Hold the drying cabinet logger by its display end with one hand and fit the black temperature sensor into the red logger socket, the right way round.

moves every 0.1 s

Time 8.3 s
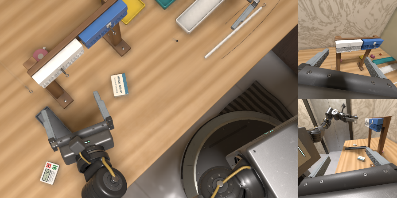C580 R545770355437514424423491563110e641795398 L459750294461529587592510538110e484750175

hold
B500500505
B500500519
L500500499 B500500537
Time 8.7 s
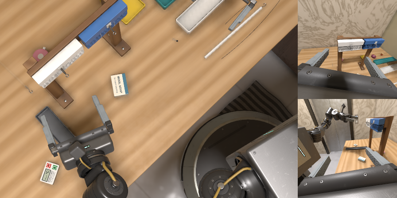C580 R542770353439514422421491560110e638795399 L458750289458529586590510541110e485750173

R499500498 L499500497 B500500553
B500500562
R499499498 B500500564
B500500560
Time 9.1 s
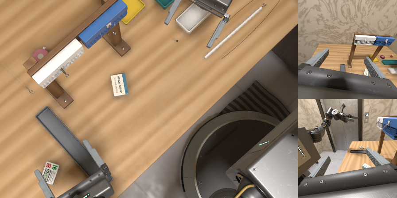C580 R526770339454514412411491545110e614795401 L456750260443529577582510557110e503750152

B500500549
B500500535
R501500502 B500500517
L501500502
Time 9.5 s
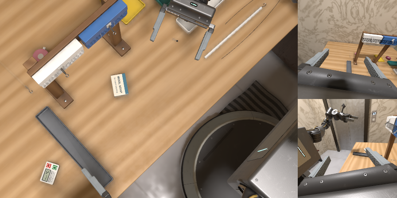C580 R519770331462514409408491537110e599795401 L456750247437529572576510564110e515750141

L500500503
R501500501
hold
hold
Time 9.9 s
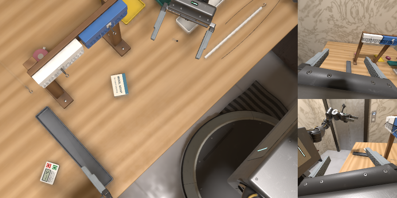C580 R520770332462514409408491537110e599795401 L456750248437529572577510563110e514750141

L501499500
hold
hold
hold
R501502499501500497460 L499500500499501500466
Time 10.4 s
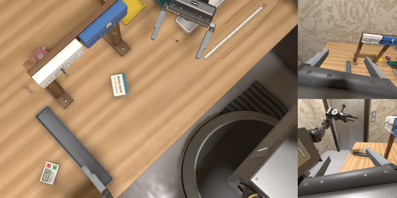C580 R520770332462514409408491537110e599795401 L456750248437529572577510563110e514750142

R503504498502501494460 L498500501498502499500
R506507496503502490460 L496501501496503499500
R508510495504503486500 L495502501495504499500
R509512494505503483464 L493503502493506498500
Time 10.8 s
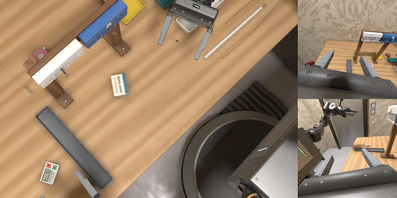C580 R522773330462523410408503540080e599792402 L455750248440533573579512560076e513750142

R509512493505503482500 L492503502492507497500
R510512493505503481500e499478505 L490504502491507497500
R510513494506503481500e499475505 L490505502490507498500
R510513496506504482500e501473506 L491507502490508498500
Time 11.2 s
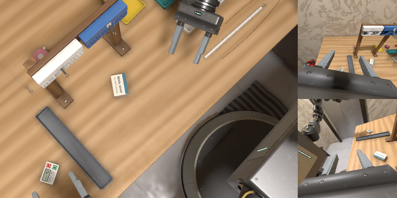C580 R526778327466540415414524545058e599785403 L451752249449545573585516549076e507747146

R509514497506505482500e499475504 L491509502491508497500
R507514499506506483500e499476503 L490512502492508497500
R506514501507506483500e499474501 L491514502492509498500
R505516503507507483500e501474500 L491517501491509498500
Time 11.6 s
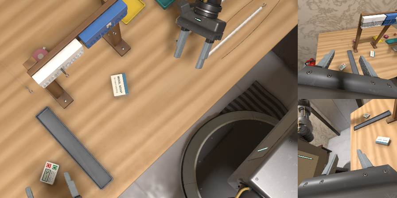C580 R529784327472555421426540554058e599774405 L447757250460556573592518536076e503744150

R505516504507508484500e501473501 L491519501491509497500
R506515504507508484500e499474499 L491521502492509497500
R506515504508508484500e496472496 L491523502493509497500
R504516504508508484500e495473496 L490526501493509497500
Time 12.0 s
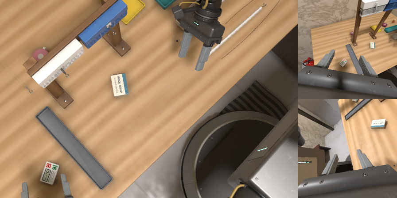C580 R531791328478569431444549567058e598763404 L443766251473566570596518521076e498740154

R503516506508509485500e495475495 L490528501492509497500
R502517509508510486500e494480494 L491530501492509498500
R502518512509511487500e494479493 L492532501493510498500
R501519513509511487500e493480492 L492533501494509497500
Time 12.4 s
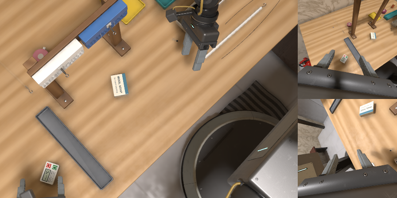C580 R532798332485580442465550579058e596754402 L439779251485575565599515505076e494736160

R500518512509511487500e492478490 L491533501494509497500
R500518513510512487500e491478489 L491534500494509497500
R500518514510512488500e490478487 L492533501495508497500
R500519515510512488500e489481487 L493533501495507497500
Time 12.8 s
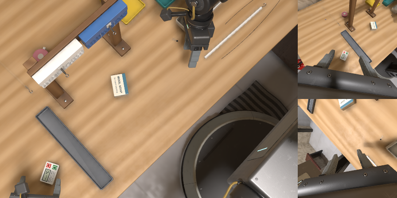C580 R532805336492589454486544589058e592745398 L436791251496580560599511493076e488734168

R499519516510512489500e487485486 L494533500496507498500
R498519518511512490500e487485485 L494533500496507498500
R496521521511513491500e486488485 L494534500496507498500
R495521522511513492500e485490484 L494534501496507498500
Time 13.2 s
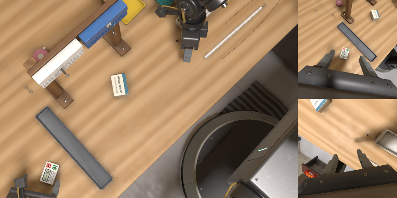C580 R531815345500596471511529595058e587739392 L433807252506584554598506480076e481733176

R495521523512513492500e484491483 L494534501496507498500
R496521523512513492500e482495482 L494532500497506498500
R496521522512513492500e482496481 L495531500498505498500
R496523519511512493500e482499481 L497527500498504498500
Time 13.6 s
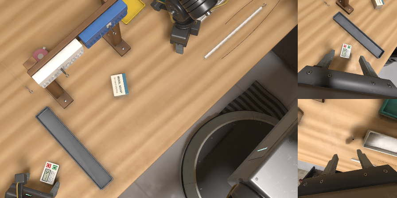C580 R529824354508599486532510594058e580737384 L430821252514586549596501471076e475736185

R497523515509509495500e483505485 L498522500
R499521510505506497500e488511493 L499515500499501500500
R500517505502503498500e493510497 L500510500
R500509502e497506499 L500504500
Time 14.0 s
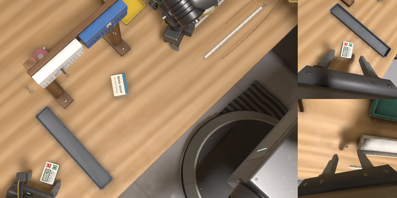C580 R528833359513599494542500591058e575740380 L430829252516587547595500468076e472739189

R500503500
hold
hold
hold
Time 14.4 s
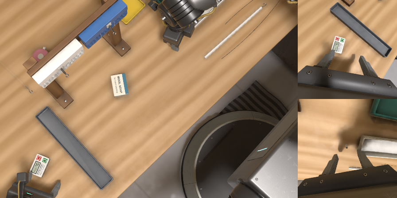C580 R528834359513599494541500591058e574741380 L430829252516587547595500469076e472739189

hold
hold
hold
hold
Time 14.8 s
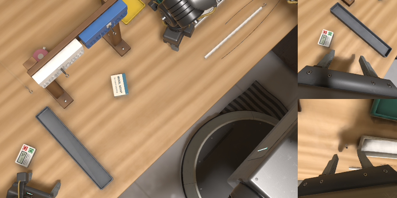C580 R528834359513599494541500591058e574741380 L430829252516587547595500469076e472739189

R500500500501500500462 L499500501500500500482
R500502500 L495501504500501500500
R500504500 L489501508
R500507501500499501500 L479502514500502500500
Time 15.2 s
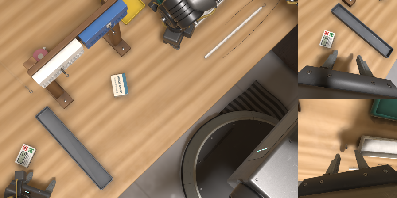C580 R528834359513599495541499591037e574741380 L427829253516587547595500468058e470739192

R499509501 L472503519500503500500
R499510501 L468504523500504500500
R499510501 L469506523500504501500
R500508501 L476509518
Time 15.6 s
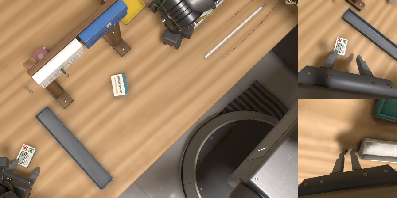C580 R528838359512599495541500591020e573744380 L416831261519587546593499463058e464744209

R501506500 L485512511501501500500
R501504499 L493513504
R500503499 L497513501
R500502500 L499511500500500501500
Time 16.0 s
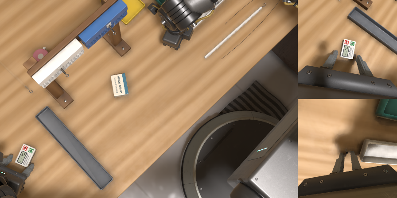C580 R528840359512599495541500591020e573745380 L411837265520586546592500462058e462750214

L500507500
hold
hold
L500500500
hold
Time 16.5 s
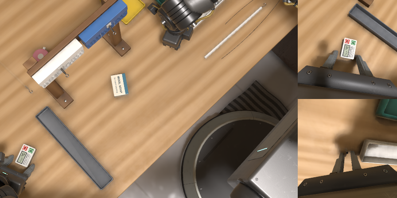C580 R528840359512599495541500591020e573745381 L411839265519587546592500461058e461751214

R501502501500499500479 L500500501500500500460
L500500501500500500460
L500500500500500500460
R501502501 L500500500500500500460
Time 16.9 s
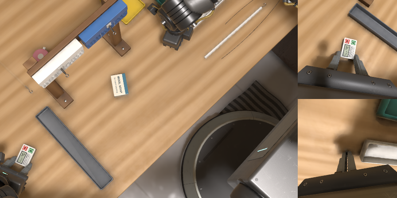C580 R528840359512599495540500592004e573745381 L411839265519586546592500461039e461751214

L500499500500500500460
hold
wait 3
L501500501
hold
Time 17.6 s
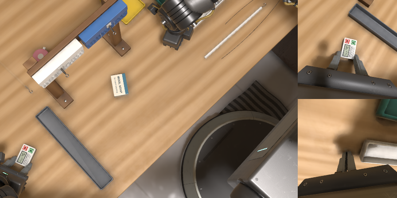C580 R528840359512599495540500592004e573745381 L411839265519586546592500461039e461751214

hold
hold
R500498500 L499495500
R500493500 L500489501
R500484499499501500500 L504482503500501501500
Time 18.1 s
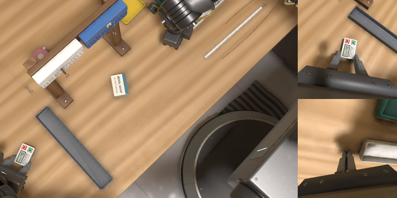C580 R528839359512599495540500592004e573745380 L411836265519586546592500461039e462750214

R500478497498503500500 L511478504501504502500
R499475493497505500500 L521478509503508504500
R498475488494507500500 L529483515505511505500
R496476484492510501500 L535487519506514507500
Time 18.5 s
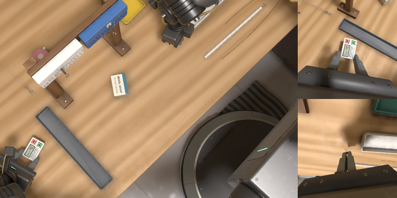C580 R527828356511599488547506588004e576740381 L420828270519585548587509451039e465741210

R494477482490512501500 L539489521507515508500
R494478480489513501500 L542490521507516508500
R494478480488513500500 L543490521507516508500
R495480480488513500500 L541490521507516508500
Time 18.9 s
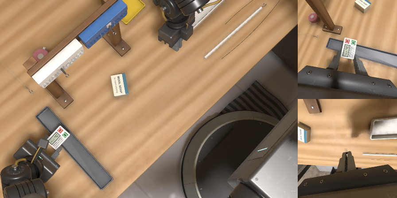C580 R524819347507595471563519575004e579739384 L437824279520583552571525434039e468734204

R494480480488513499500 L541490521507516508500
R494480480489512499500 L542490521508515509500
R494481480489512498500 L542490521508515509500
R495482479488512498500 L541490521507515509500
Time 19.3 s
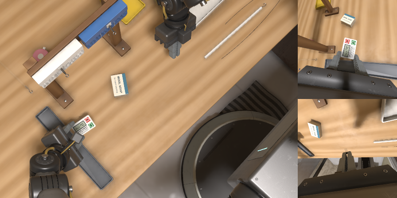C580 R522810339502589455576528559004e581742388 L455820288521580556550540424039e471729202

R494482480487512498500 L541490522507515509500
R494483481487512497500 L541490522508515510500e502494502
R494483481488511496500 L541490521508515510500e502495504
R494484480488511496500 L541490520508514510500
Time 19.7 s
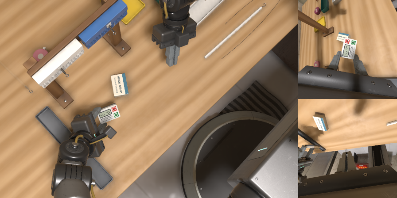C580 R519803330497580440586533540004e583747391 L472816297522577560526555420039e472725204

R494484480487511496500 L541490520507514510500
R494485481487510496500 L542489522508515510500
R495486482487510496500 L542490522508514510500
R494487482488509495500 L540491520507513510500
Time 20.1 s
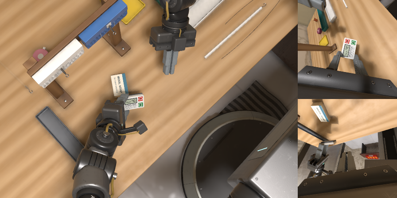C580 R517797322491568427592533520004e583755393 L490811306523573564501565424039e473722211

R495489484489508495500e501515503 L536492518507512509500e499497517
R496491487492506497500 L527493514505509507500e496504510
R498495492494504498500 L518495509504506505500
R499497496 L509497504
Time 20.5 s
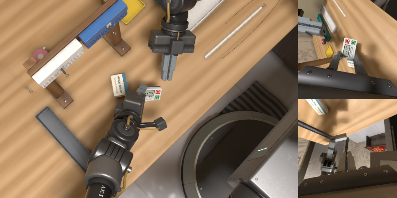C580 R515794318489560421595529509004e583760394 L500809312524571566485570430039e472721216

hold
hold
R500500499
hold
hold
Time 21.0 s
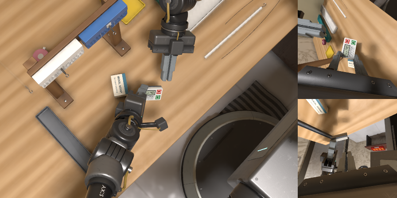C580 R515794318489560421595530509004e583761394 L500809312524571566485570430039e472721216

R499505496501501500500
R498510491
R497516485502502500500
R495520482503502500500
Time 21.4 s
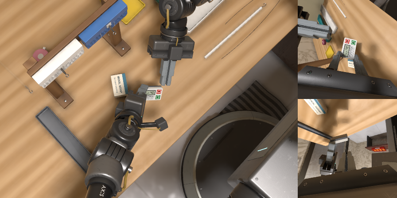C580 R514797314488561422595529508004e582763393 L500809312524571566485570430039e472721216

R496520483502502500500
R497516486501501500500
R498510491
R499506495
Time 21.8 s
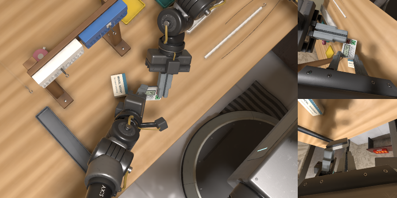C580 R513804308487563424595529507004e578767390 L500809312524571566485570430039e472721216

hold
hold
hold
R499500501
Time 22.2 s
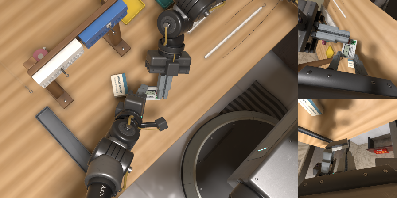C580 R513805308486563424595529507004e578768390 L500809312524571566485570430039e472721216

hold
R499501501
R500501502
R500502502
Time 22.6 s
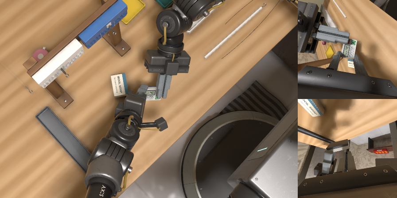C580 R512805308486563424595529507004e578768390 L500809312524571566485570430039e472721216

hold
R500501501 L501500500500501500500
hold
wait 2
R499501501
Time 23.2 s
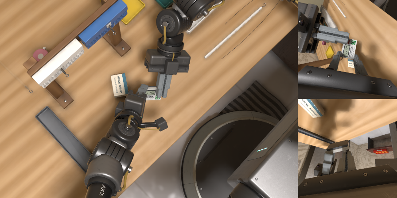C580 R512806309487563424595529507004e578768390 L500809312524571566485570430039e472721217

R499502502
R499503503
R499503503
R499502503
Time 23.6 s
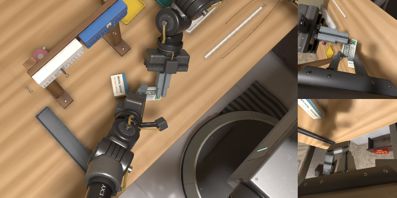C580 R512807310487563423595529507004e578768390 L500809312524572566485570430039e472721217

R499502503
hold
R499502502
hold
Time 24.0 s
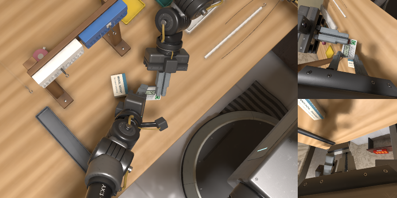C580 R512807310487563423595529507004e579769391 L500809312524571566485570430039e472721217

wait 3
R500501501
hold
hold
R500499500
R501498498
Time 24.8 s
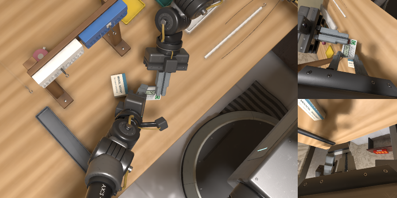C580 R512807310487563423595529507004e579769391 L500809312524572566485570430039e472721217

hold
hold
R500499500500500500500
hold
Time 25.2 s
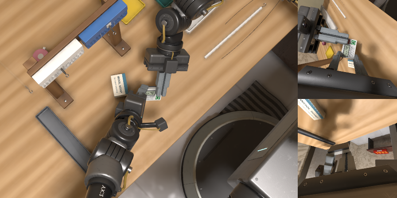C580 R512807310487563424595529507004e579768391 L500809312525571566485570430039e472721216

hold
hold
R499500500
R499500500500500500510
R500500500500500500508
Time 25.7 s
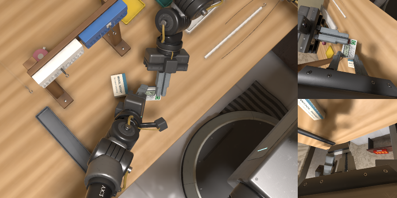C580 R512807310487563424595529507004e578768390 L500809312524571566485570430039e472721216

R500500500
hold
R500500501
R501497504
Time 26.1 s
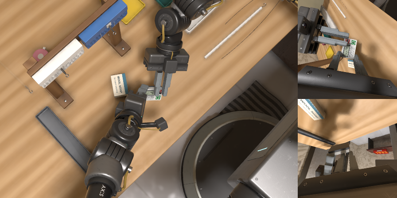C580 R512807310487563424595529507012e578768390 L500809312524571566485570430039e472721217

R502493508
R504485515
R505479521
R506475524
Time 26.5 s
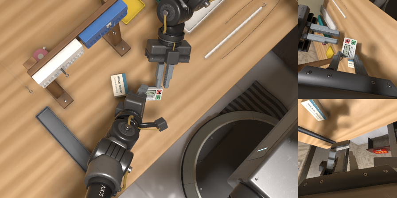C580 R513801316487563424595529507012e581764393 L500809312524571566485570430039e472721217

R506475522
R504484514
R502494504
hold
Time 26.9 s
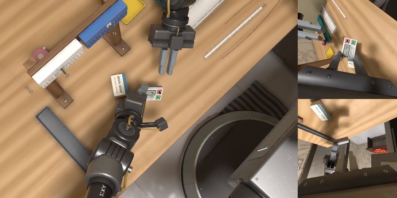C580 R515795322487563424595529507012e585759395 L500809312524571566485570430039e472721217

hold
R504499505 L495501497499498499500
R509497512 L489502493498496497500
R515495521 L480504487496492494500
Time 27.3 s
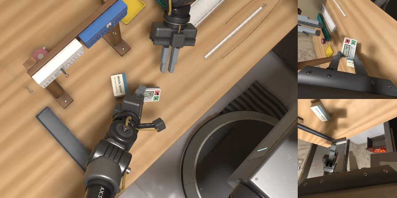C580 R516794324487563424595529507012e587759396 L498810310524572565488569429039e472722215

R519493527 L473505482494490492500
R521492530 L468506479493488490500
R521492529 L466507477493487490500
R517494523 L465508476493486490500
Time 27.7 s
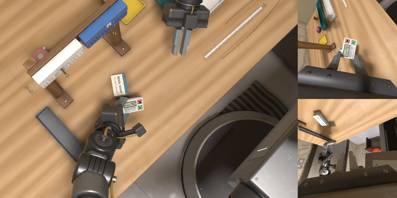C580 R525791336486563424595529507012e597757403 L485812302523574563510562422039e472725205

R511496515 L465508477492486490500
R506498508 L464509477492486490500
L464509477493487490500
L464510477493486491500
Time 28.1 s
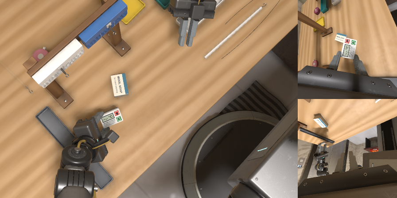C580 R528790341486563424595529507012e600756404 L470816292523577559534551421039e473728198

L465510477492486491500
L465510477493486491500
L465511476493485491500
L465512477493485491500
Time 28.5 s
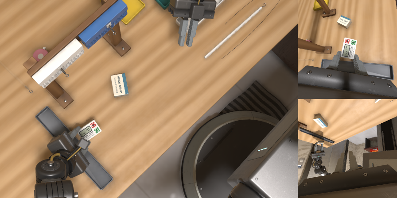C580 R528790340487563424595529507012e600756404 L455820282521580556556536426039e472732195

L464512477493485491500
L464512477493485492500
L465512477493485492500
L465512477493485492500
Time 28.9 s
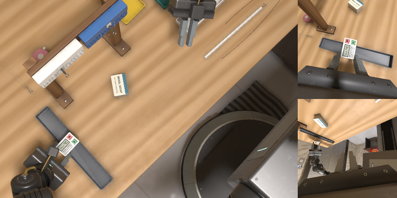C580 R528790340487563424595529507012e600756404 L440825272520583552575521438039e470735196

L465513477493485492500
L466514477493486493500
L467514478493486493500
L472514482495488495500
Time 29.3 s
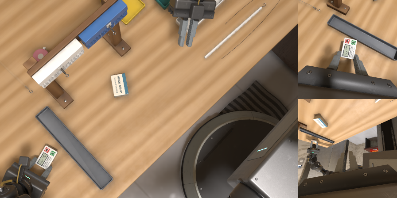C580 R528790340487563424595529507012e600756404 L426831262520586548589505454039e467740201

L480514487496491496500
L489514493498495498500
L495512497
L499509499500499500500
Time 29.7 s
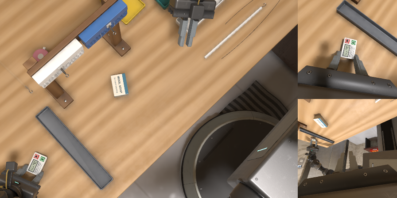C580 R528790340487563424595529507012e600756404 L420837258519587546592500461039e465745204

L500506500
hold
L500501500
hold
hold
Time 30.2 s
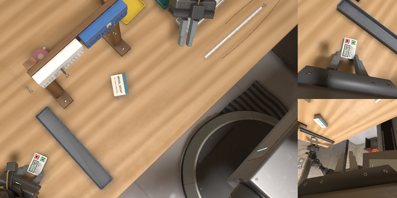C580 R528790340487563424595529507012e600756404 L420839258519586547592500462039e465746204

L501500500500500500521
hold
hold
L500500500
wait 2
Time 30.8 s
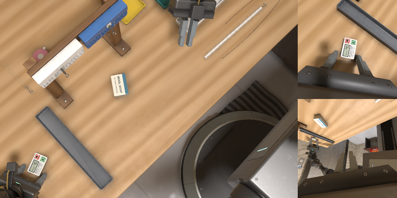C580 R528790340487563424595529507012e600756404 L420839258519586547592500462057e465746204

hold
hold
L500497499
L499494497
L498486494
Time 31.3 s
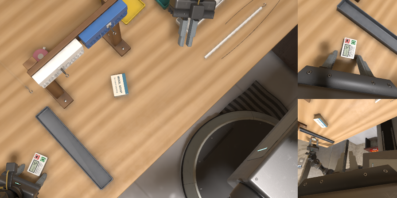C580 R528790340487563424595529507012e600756404 L420838258519586546592500462060e465745203

L496477491
L496468490
L497463491
L497465494e507484496
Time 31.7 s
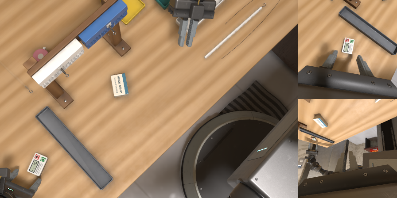C580 R528790340487563424595529507012e600756404 L418826254519586547592501462060e468738201

L498474495
L499485497
L499493499
hold
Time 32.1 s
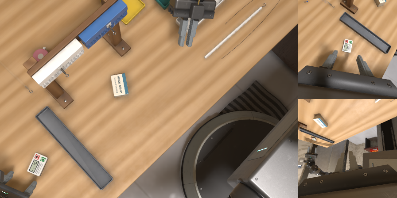C580 R528790340487563424595529507012e600756404 L417818252519586547593500462060e469735200

hold
hold
hold
hold
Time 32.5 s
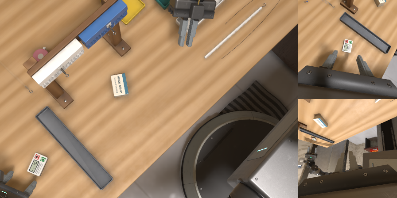C580 R528790340487563424595529507012e600756404 L417818253519586547592500462060e469735201

hold
hold
hold
hold
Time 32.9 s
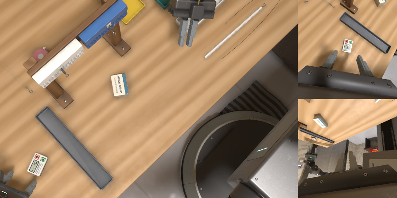C580 R528790340487563424595529507012e600756404 L417818253519586547592500462060e469735201

done
